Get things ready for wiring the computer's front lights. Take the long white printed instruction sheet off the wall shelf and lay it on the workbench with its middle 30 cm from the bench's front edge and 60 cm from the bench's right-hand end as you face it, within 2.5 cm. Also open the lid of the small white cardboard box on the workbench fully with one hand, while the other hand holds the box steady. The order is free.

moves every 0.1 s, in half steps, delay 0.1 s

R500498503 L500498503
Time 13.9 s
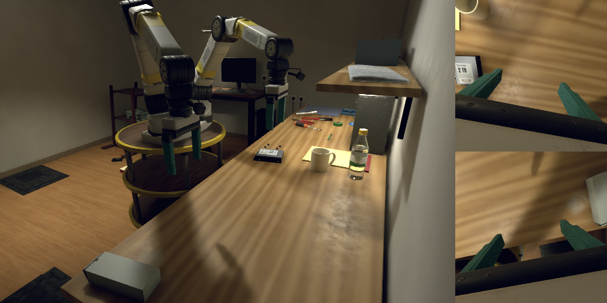C522 R467585431500600500451500413110e427478499 L544574496500600500451500413110e498486569

R493502499499500499500
R483506492497498494500
R464514480494498489500 L497498503
R447524466493498482500
R432532455490496476500
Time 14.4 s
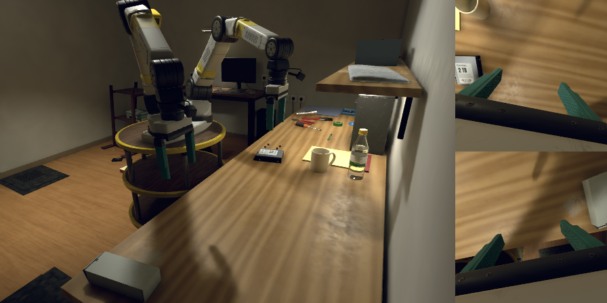C522 R462587427506600497452500412110e424478499 L544574496500600500451500413110e498486569

R422536451487494473500
R420536448487494473500
R418536447488496472500
R420536445487496471500
R418536447485496472500
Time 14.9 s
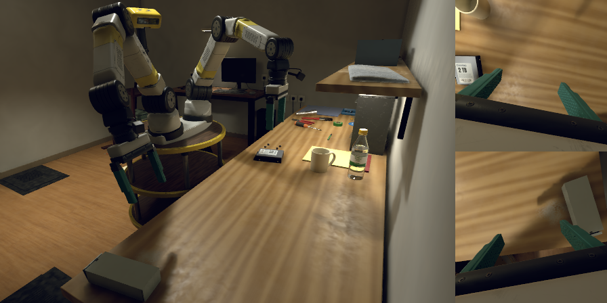C522 R441598413530595488457502410110e407483494 L544574496500600500451500413110e498486569

R420536448485494472500
R420536448485494472500
R418536447488496472500
R418534447488496472500
R422532451487496473500
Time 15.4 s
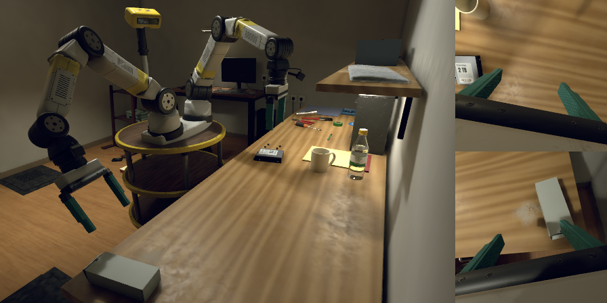C522 R419608398554582479462502408110e381501486 L544574496500600500451500413110e498486569

R430530455487496476500
R443524465490496479500
R461514477494498486500
R481506491496500493500
R494500497
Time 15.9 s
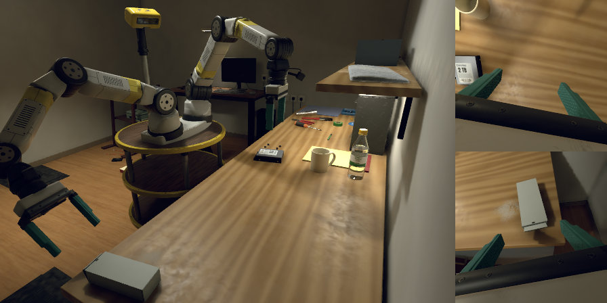C522 R404615388568569475465500406110e364525482 L544574496500600500451500413110e498487569

hold
hold
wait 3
R500496506
hold
hold
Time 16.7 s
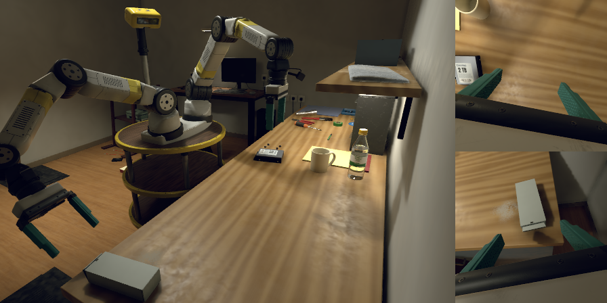C522 R403615388568568474465500406110e364526483 L544574496500600500451500413110e498487569

hold
R504504501498500496496
R510512498497500492486
R517528494495500487500
R524540490493500482478
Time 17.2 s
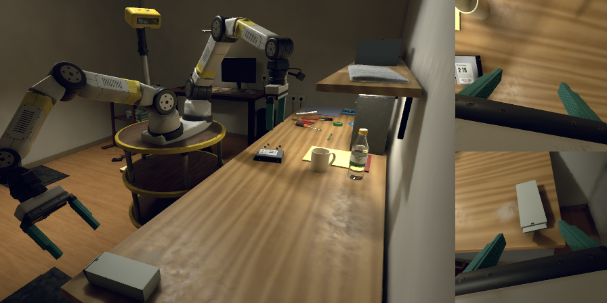C522 R405617387571565473465500406096e363528482 L544574496500600500451500413110e498487569

R532552487491500475500
R535554486489502473496
R532546489491502480500
R525532491494500489500
R521520492
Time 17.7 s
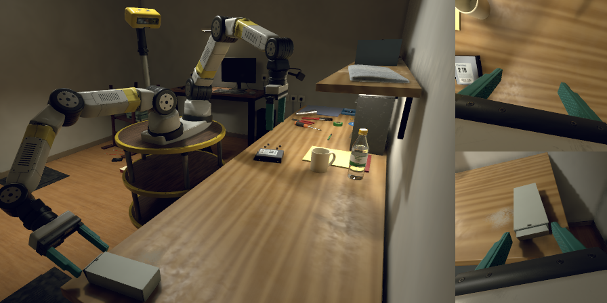C522 R413631383582548469465500406078e359549480 L544574496500600500451500413110e498487569

R515514495
R510508498500502500500
R506504500
R503500503
hold
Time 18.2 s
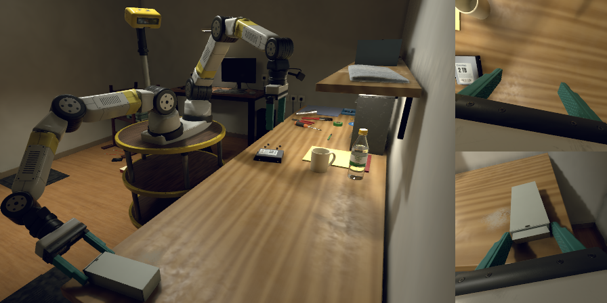C522 R416634382582547468464500407078e361554478 L544574496500600500451500413110e498487569

hold
hold
R499498501500500500497
R499498501500500500496
hold
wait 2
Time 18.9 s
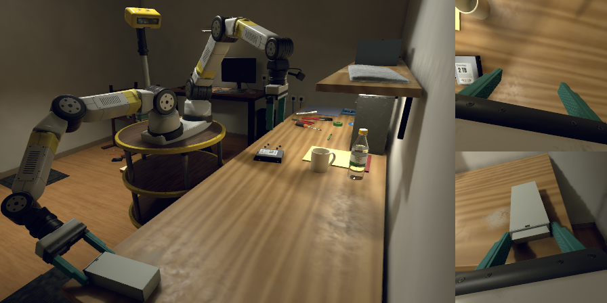C522 R416634382582547468464500407078e361554478 L544574496500600500451500413110e498487569

R500498503500500500497
hold
R499498501500500500497
hold
R500498503500500500497
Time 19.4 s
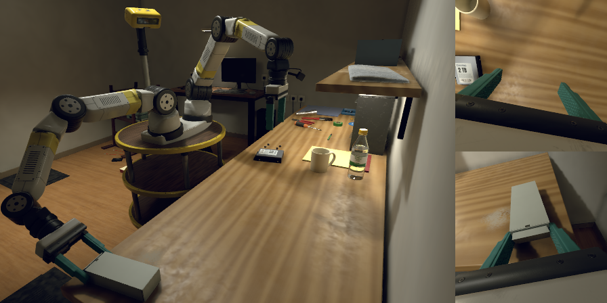C522 R416634382582547469464500407068e361555478 L544574496500600500451500413110e498487569

hold
R500496503
hold
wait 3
R502494507 L490504496
R506490514 L476510488
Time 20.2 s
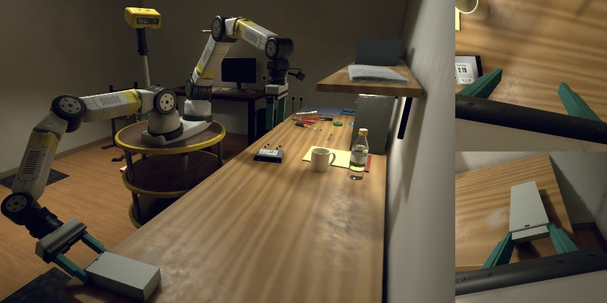C522 R417634382582547469464500407065e361554478 L544574496500600500451500413110e498487569

R513482527 L454522473500498500500
R522480541 L438532460500496500500
R533486561e467470532 L424540452500496500500
R544492578e461472538 L420540448499496499500
R549496588e464474538 L417542445499496499500
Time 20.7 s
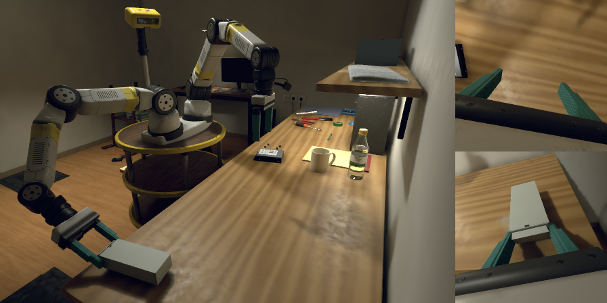C522 R423631393582547468464500407065e355547483 L529582485500600501454500411110e493489563

R550496589e468480536 L418542444499496501500
R549498588e470488535 L417542445499496501500
R549498588e471494533 L418542447499494499500
R550496589e472502532 L417542445499494499500
R550498589e472510532 L417542445
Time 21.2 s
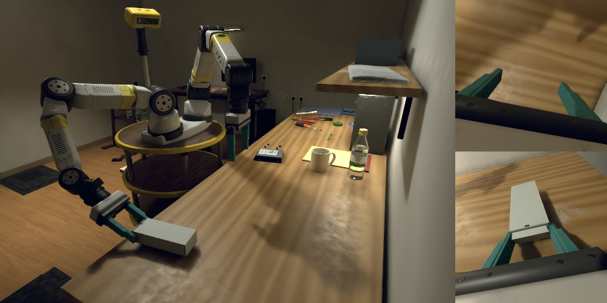C522 R437631416582547468464500407065e346542494 L506594470500600500458501409110e483496551

R549498588e474518530 L418542444499496501500
R550498587e474524530 L417542445
R549498585e477532527 L417542445499496499500
R544502578e479538525 L418540447499496499500
R531508557e486538514 L424538449497496500500
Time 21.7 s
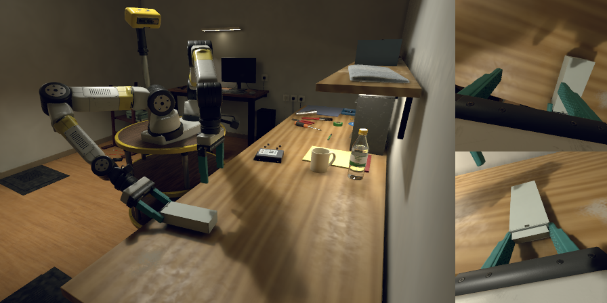C522 R451631439582547468464500407065e338547504 L484606454500600501461501408110e472510539

R519514535e493532507 L432534455497496500500
R510512521e499522501 L448526467
R506506514e500514500 L468516481499498501500
R503502508e501506499 L487504493
Re503502497 L496500502
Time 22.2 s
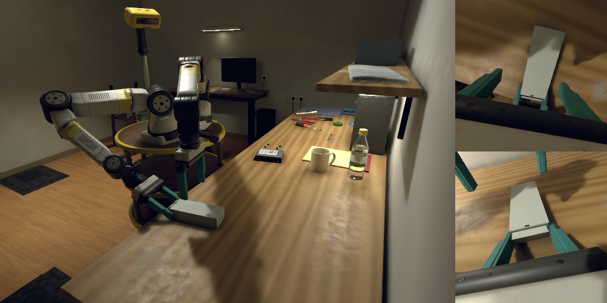C522 R455634446582547468464500407065e336555507 L470614445500600500464500407110e464524531

hold
hold
hold
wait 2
L500496506
hold
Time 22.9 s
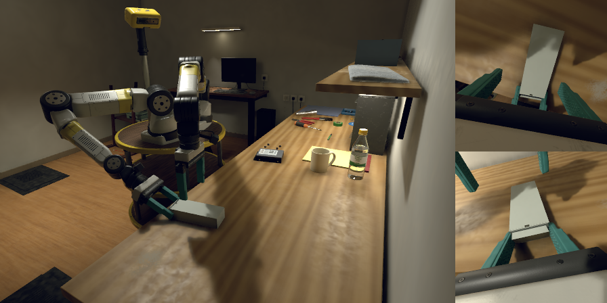C522 R455634446582547469464500407065e336555507 L469614445500600500464500407110e464525531

hold
hold
L499510501
L499526501
L501548501
L501562501
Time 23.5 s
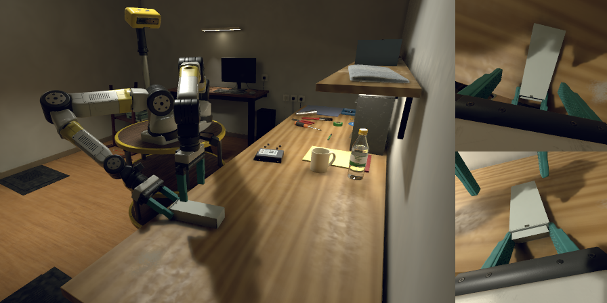C522 R455634446582547469464500407065e336555507 L469616445500600500464500407110e464526530

L500562503
L499546504
L500526508
L503510511
L502500510
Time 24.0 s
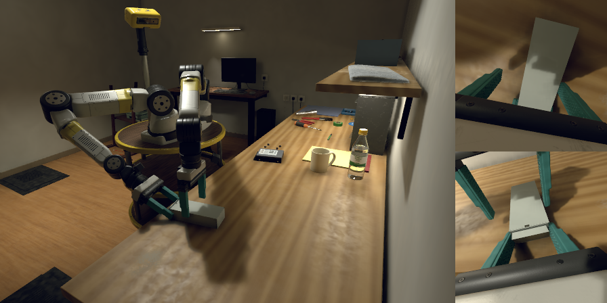C522 R455634446582547469464500407065e336555507 L470630445500600500464500407110e464532528

L502496507501498499500
R499498501499502499500 L500494506
L499490504500500500500
L499482504
L500476506
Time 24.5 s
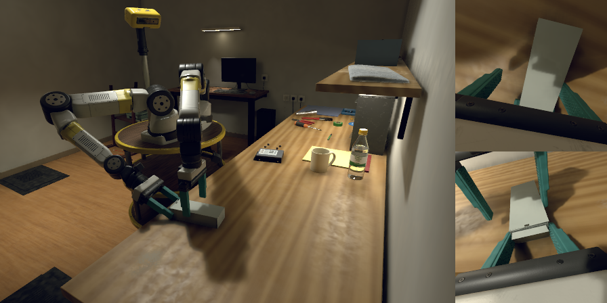C522 R455634446582547468464500407065e335556507 L470630446500600500465500406110e464530529

L502470507
R499498501500500500500 L503464511
L505458518
L508454527
L512454536
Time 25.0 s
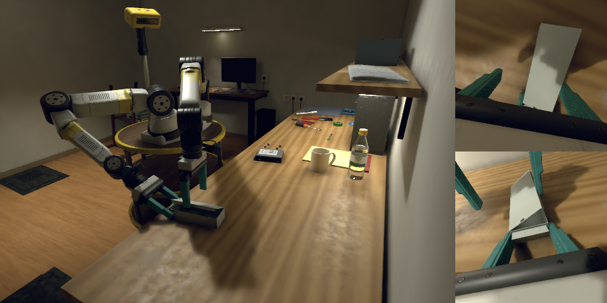C522 R455634446582547468464500407065e335556507 L471621448500600500464500407110e465523531

L517458546
L520468558
L523480563
L520496560
L518510553
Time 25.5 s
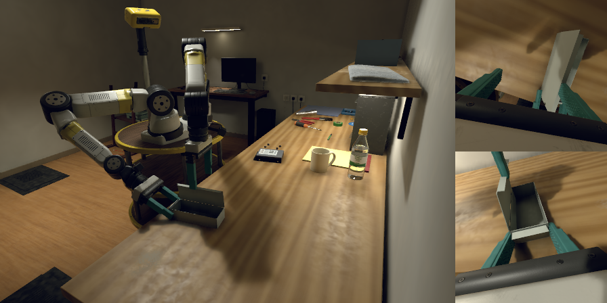C522 R455634446582547468464500407065e335556507 L476612461500600500464500407110e467506540

L515518545
L512520536
L508520527
L506520520
L505518515
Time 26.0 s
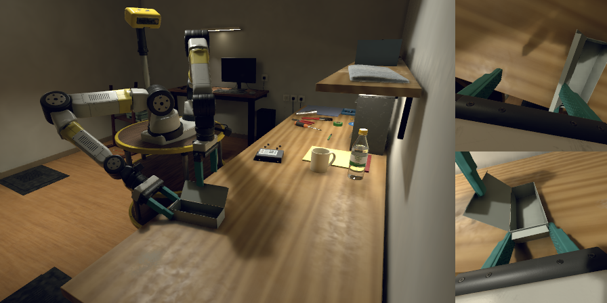C522 R455634446582547468464500407065e335556507 L480617471500600500464500407110e469500545

L503514511
L500506508
L499498504
L499484499
L496468493
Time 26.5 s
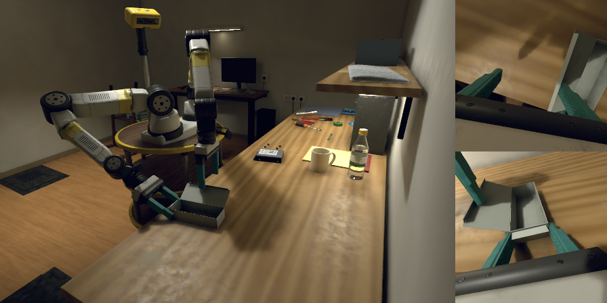C522 R455634446582547468464500407065e335556507 L481620474500600500464500407110e470500545

L493442487
L491422483
L493426485
L496446490
L498470496
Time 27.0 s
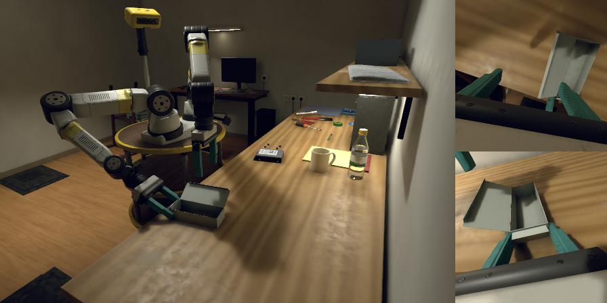C522 R455634446582547468464500407065e335556507 L479605470500600500464500407110e468496548

L499488501
hold
hold
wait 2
R497494497 L507492504500504497500
R493488490 L514484508503508494500
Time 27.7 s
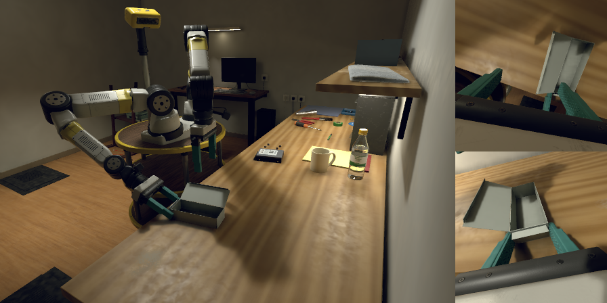C522 R455634446582547468464500407065e335556507 L479601469500600500464500407110e468495548

R485482478 L529472513504514490500
R477482464 L543462519507520484500
R465486444 L551452521508524483500
R454494426 L556446523509528481500
R450498416 L559444523509528479500
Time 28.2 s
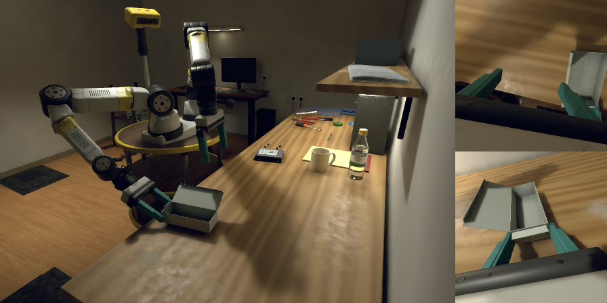C522 R449631435582547468464500407065e337549505 L490592473513599504449510415110e468493551

R448498415 L559446523509528479500
R449498418e529486464 L557444524509528479500
R449496418e532492461 L559444523509528479500
R450496416e530504463 L559444523509528479500
R450498416 L559446523511528480500
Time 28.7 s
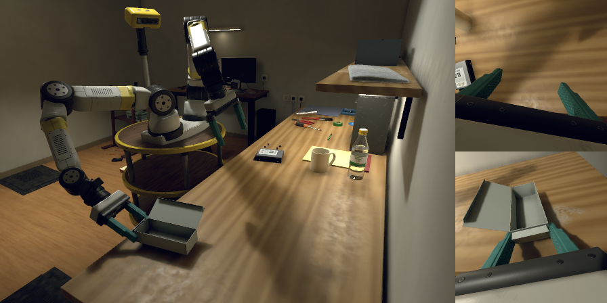C522 R434631412583547468464500407065e344545496 L506577478533594506432529433110e467487556

R450498416 L557444521509528481500
R449498418 L558444520508528480500
R451500421 L559444523509528479500
R454502426 L557442521509528479500
R468508447 L556442520509528479500
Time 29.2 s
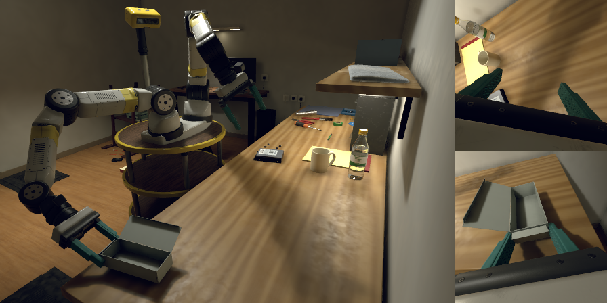C522 R421631389583547469464500407065e353550485 L522562483551586503424547456110e468481563

R479514469 L557442518508528480500
R488512483 L557444521508528480500
R493506490 L557444521509528479500
R497502497500500500500 L556444520509528479500
R499500501500500500521 L556442517508528480500
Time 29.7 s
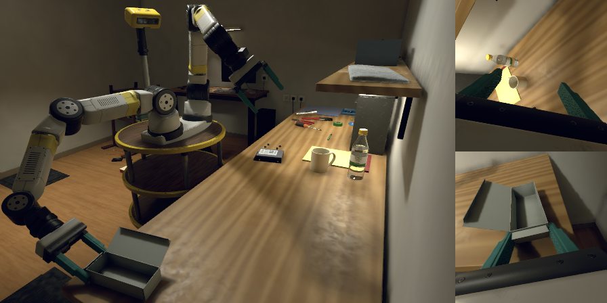C522 R416634382583547468464500407065e358558480 L538547487566574493426565482110e469474573

L557442518508528480500
L556442520508528480500
L553442520509528479500
L553444517508528480500
L548448516507526481500
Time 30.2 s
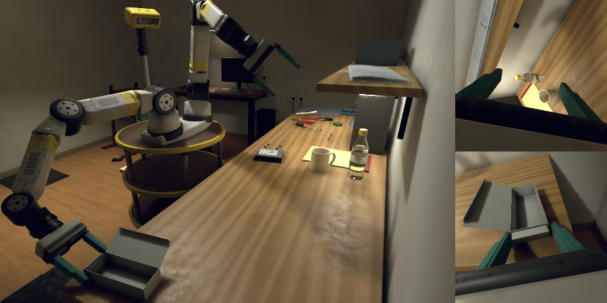C522 R416634382583547468464500407085e358558480 L553532491576562480438578506110e472469585

L544452517507524484500
R493494504 L531464513504518487500
R487490507 L519478509503510491500
R476486510 L507490504501504496500
R468478513
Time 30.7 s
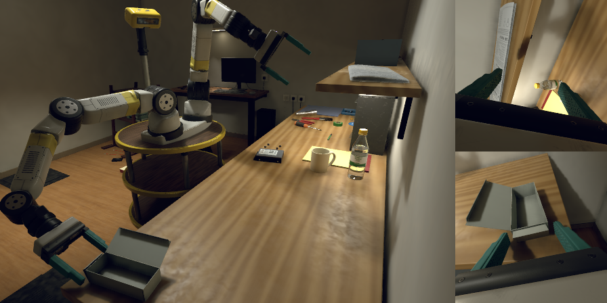C522 R415633382583547468464500407086e358557480 L563523494578554470449584520110e474466593

R461462515502500504500
R459444517502500510500 L499498504
R461430518505498515500
R464420518507498518500
R465420514507500518500
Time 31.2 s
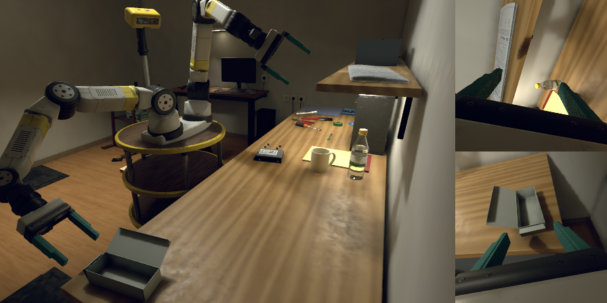C522 R405620386578555470465500406086e354544485 L563523494578554470449584520110e474466593

R468428513506500514500
R478446512504500510500
R485466507503500508500
R493484504
R499494504
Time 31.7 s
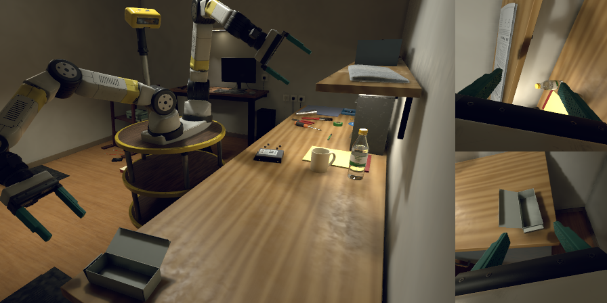C522 R398605388571564472464500407086e357526488 L563523494578554470449584520110e474466593

hold
hold
L510504507498500496500
L527510509497500492500
L550518514494502483500
L570526520490502476500
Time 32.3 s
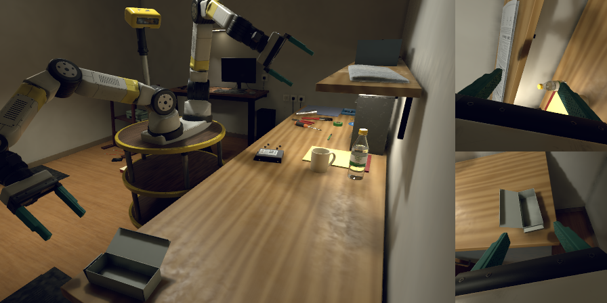C522 R398605389571564473464500407086e357526488 L567524494581550469453587518110e474466593

L577530521488504472500e496514458
L578532519488504472500
L578526511491504478500
L582518495494502486500
L583508482497502492500
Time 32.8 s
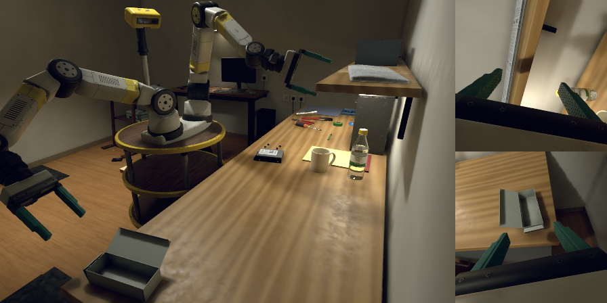C522 R398605389571564473464500407086e357526488 L589532497588528463474596511110e476470583

L581502473e540540447
L580500471
L576500470
L556508479
L527518489
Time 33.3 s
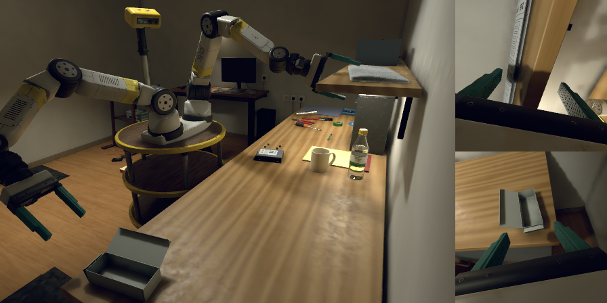C522 R398606389571564473464500407086e357526488 L610534489589526462476597511110e488481570

L507520498
L500522503
L499520504
L497512503
L500504503
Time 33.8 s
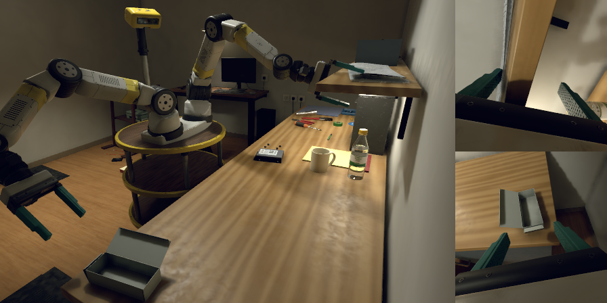C522 R398605389572564473464500407086e357526488 L612540488589525462477597510110e492485567

hold
L499504504
hold
hold
hold
L494502506
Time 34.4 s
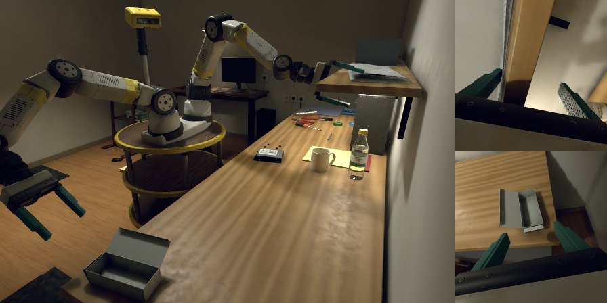C522 R398605389572564473464500407086e357526488 L612540488589525462477597510110e493485567

L487502507
L473502513
L457502519
L447502524e468476516
L444502527
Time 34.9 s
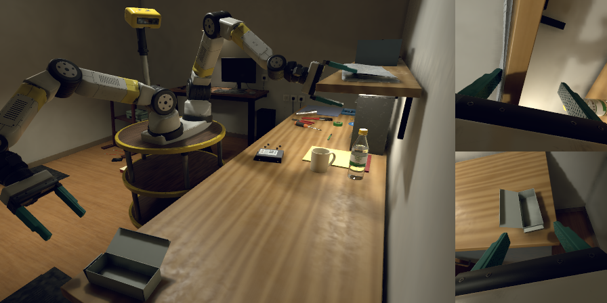C522 R398605389572564473464500407086e357526488 L606540491589525462477597510110e490482570

L444502527
L444502527
L445502525
L450502524
L459502519
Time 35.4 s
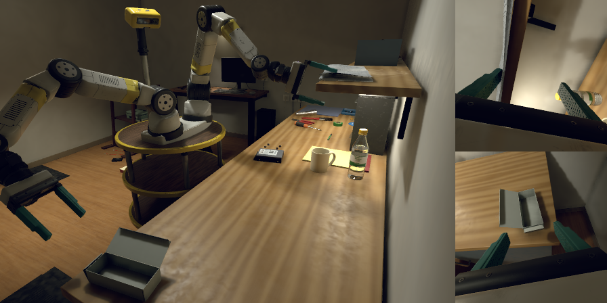C522 R398605389572564473464500407086e357526488 L592540497589525462477597510110e483475578

L473500513
L490484507499498499500
L500472503497498494460
L507464501497500492460
L508462500497500492460
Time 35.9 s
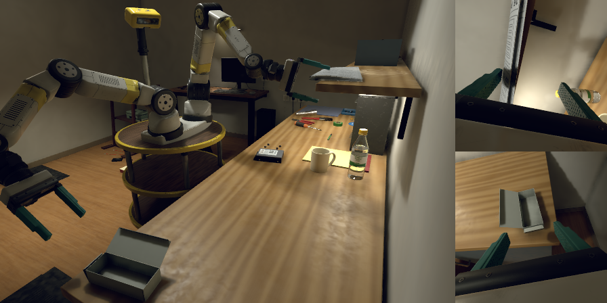C522 R398605389572564473464500407086e357526488 L587537499590523462479597509110e480472581

L510460501496500493460
L508462500496500493460e494500497
L506468500497500492460
L503476500498500493460
L503486503498500496474
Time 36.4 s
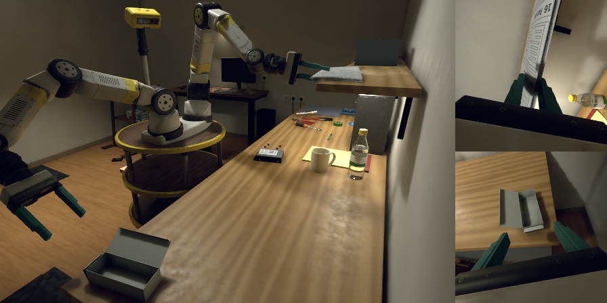C522 R398605389571564473464500407086e357526488 L590528498591515461486599506016e479472582

L500494503499500499500
hold
hold
L499498504
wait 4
L496492504
L490484507
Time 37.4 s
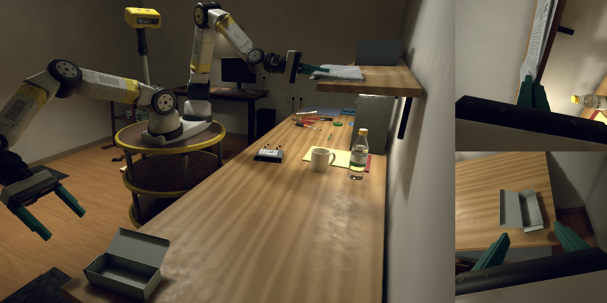C522 R398605389572564473464500407086e357526488 L590527498591514461487599506002e479471582

L483474512
L471470516500500503500
L441478521502500507500
L413492522504500510500
L401504522505500513500
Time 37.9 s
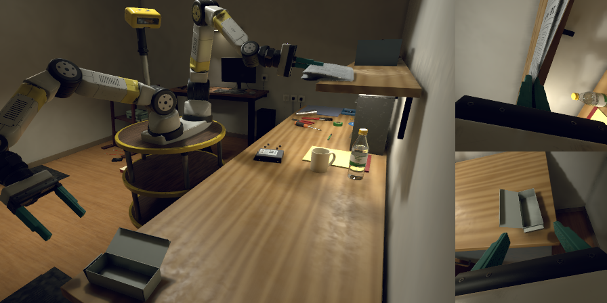C522 R398605389572564473464500407086e357526488 L582521500591516461485599506002e475467590

L403512518507500515500
L418530505509500517500
L436548486510502521500
L458570466510504524500
L473584450511508527500e497516442
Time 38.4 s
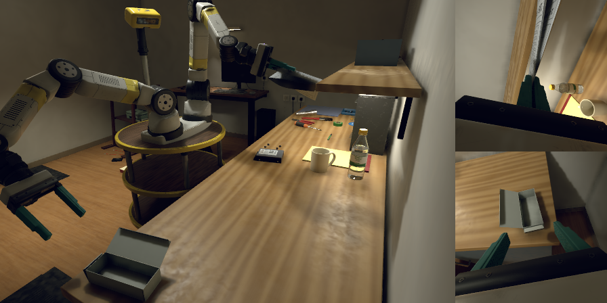C522 R398605389572564473464500407086e357526488 L560527502587532462471595513002e469464599

L482590444512508528500
L483590442513508527500
L489592442513508527500
L492590439512506525500
L496588441512504525500
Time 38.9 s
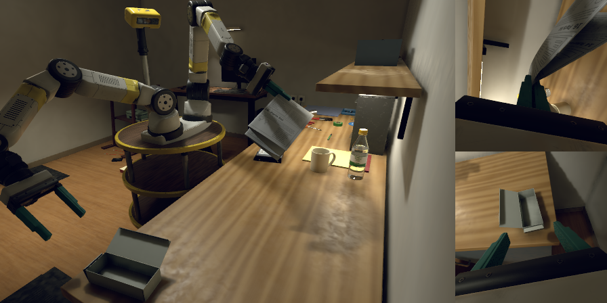C522 R398605389571564472464500407086e357526488 L554552486573557462450582527002e471470582

L497586439510504524500
L503584439509504522500
L504582438509502522500
L508582436510502521500
L510580438510502521500
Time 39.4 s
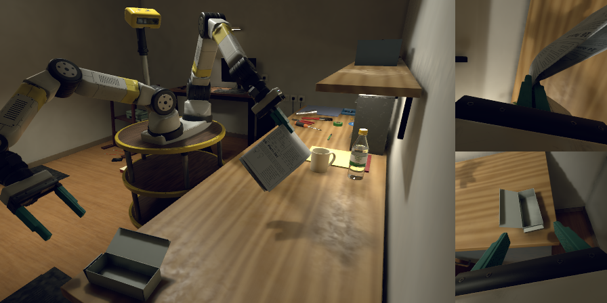C522 R398605389571564472464500407086e357526488 L554576468558575468435566536002e486485564

L509576442509500520500
L507566449507500515500
L505548463504500510500
L504528479502500507500
L501510493
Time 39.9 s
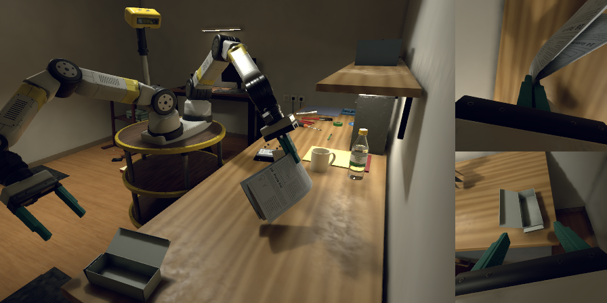C522 R398606389571564473464500407086e357526488 L557595453545586475425552542002e499507549

hold
L499496501500502500500
hold
hold
hold
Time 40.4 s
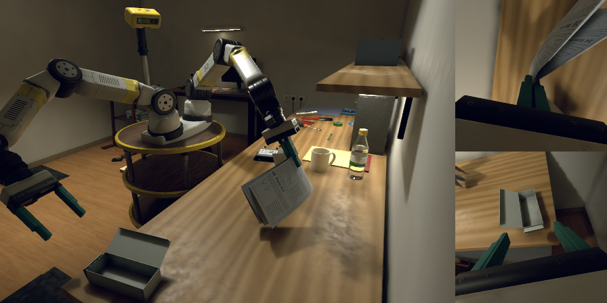C522 R398605389572564473464500407086e357526488 L557597452544587475425550543002e500510548

hold
hold
L494504506
L488514510
L478528515499500499500
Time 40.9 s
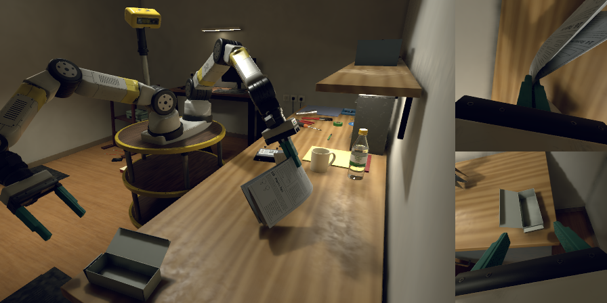C522 R398605389572564473464500407086e357526488 L557597452544586475425550543002e500509548

L471538519498498496500
L465548522497498494500
L461552524497500494500
L461552524497500494500
L461550524497500494500
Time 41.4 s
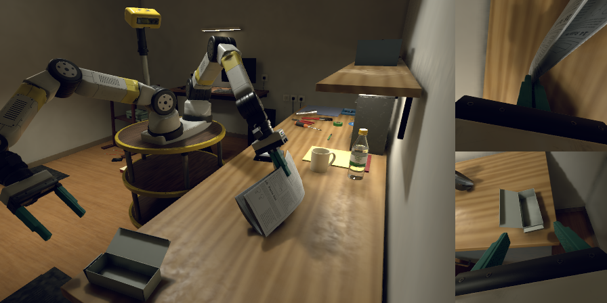C522 R398605389572564473464500407086e357526488 L549609456547584474426554541002e493506547

L462546522497500494500
L464544521496500493500
L464542521497500492500
L465540522497500492500
L467538521496500493500
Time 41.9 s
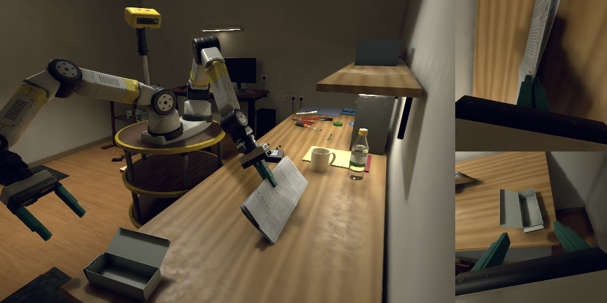C522 R398605389571564473464500407086e357526488 L539622462552580471430560539002e477507541

L467538521496500493500
L468534519497500492500
L472530518497500492500
L479522513
L488512510497500497540
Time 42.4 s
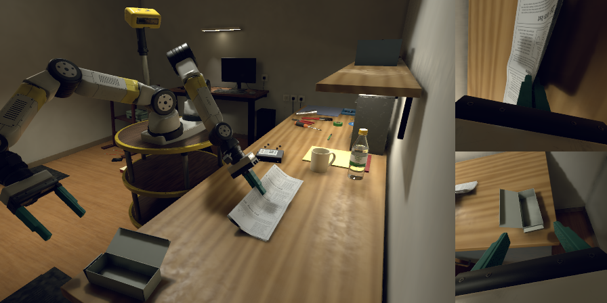C522 R398605389571564473464500407086e357526488 L530632466557575468435566537002e452516534

L494504506499500499540
L496500504500500500540
L500498503500500500540
L499502504500500500531
hold
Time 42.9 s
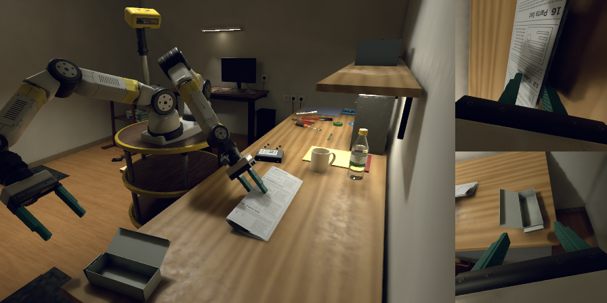C522 R398605389571564473464500407086e357526488 L530632466559573467436568536044e447519534

L483520512
L483514512
L483506512
L483500512
L490492510
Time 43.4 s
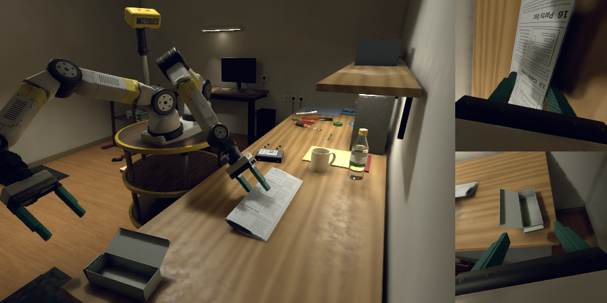C522 R398605389572564473464500407086e357526488 L530631467560573466437569536057e445519534

L497488506
L502490504
hold
hold
hold
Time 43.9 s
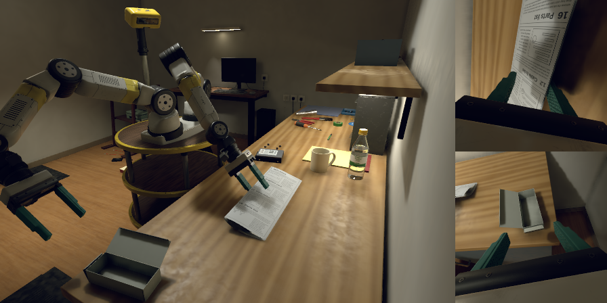C522 R398605389572564473464500407086e357526488 L529629467559574467435567536058e448515535

L493498504
L487498507
L478498515
L469498521
L465492522
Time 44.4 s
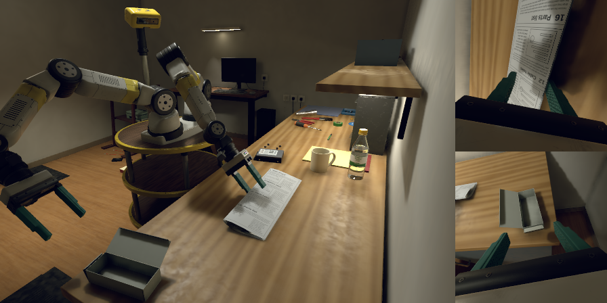C522 R398605389572564473464500407086e357526488 L525629469558574467435567536058e445515536

L462482522502500504500
L474454516504498507500
L488424510506498511500
L493406507507500513500
L493402507507500513500
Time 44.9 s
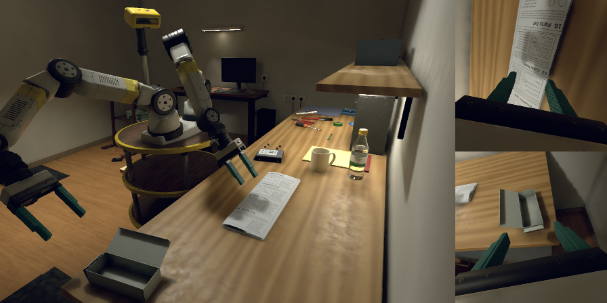C522 R398605389572564473464500407086e357526488 L519617473554578470431562538058e450501544

L493412507507500513500
L494426506506500511500
L496446504503500508500
L497466503502500504500
L499484504
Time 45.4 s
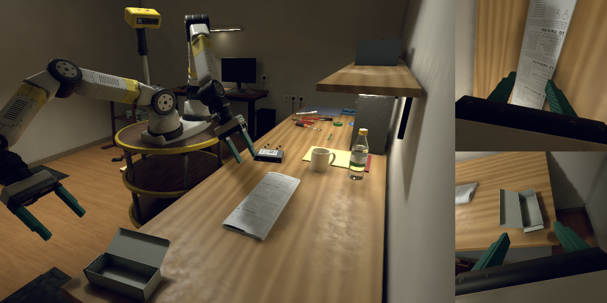C522 R398605389572564473464500407086e357526488 L517598474547584474426554541058e469485558

hold
L500498503
hold
hold
hold
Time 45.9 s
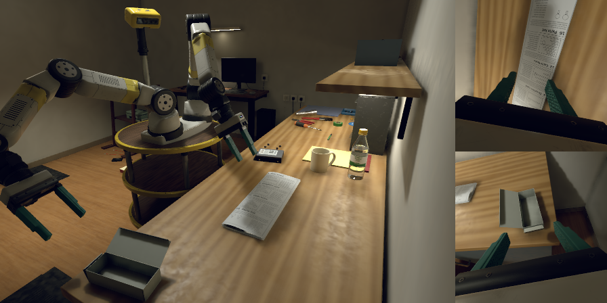C522 R398605389572564473464500407086e357526488 L517597474547585474426553541058e470485559

hold
hold
hold
hold
hold
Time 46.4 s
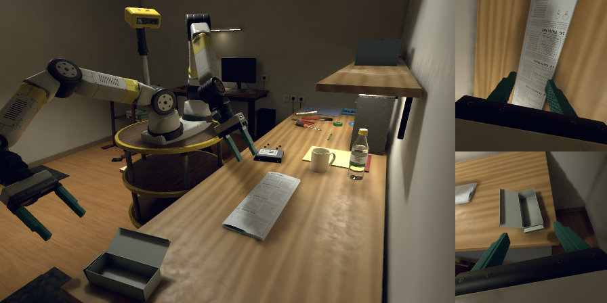C522 R398605389572564473464500407086e357526488 L517597474547585474426553541058e470485559

done
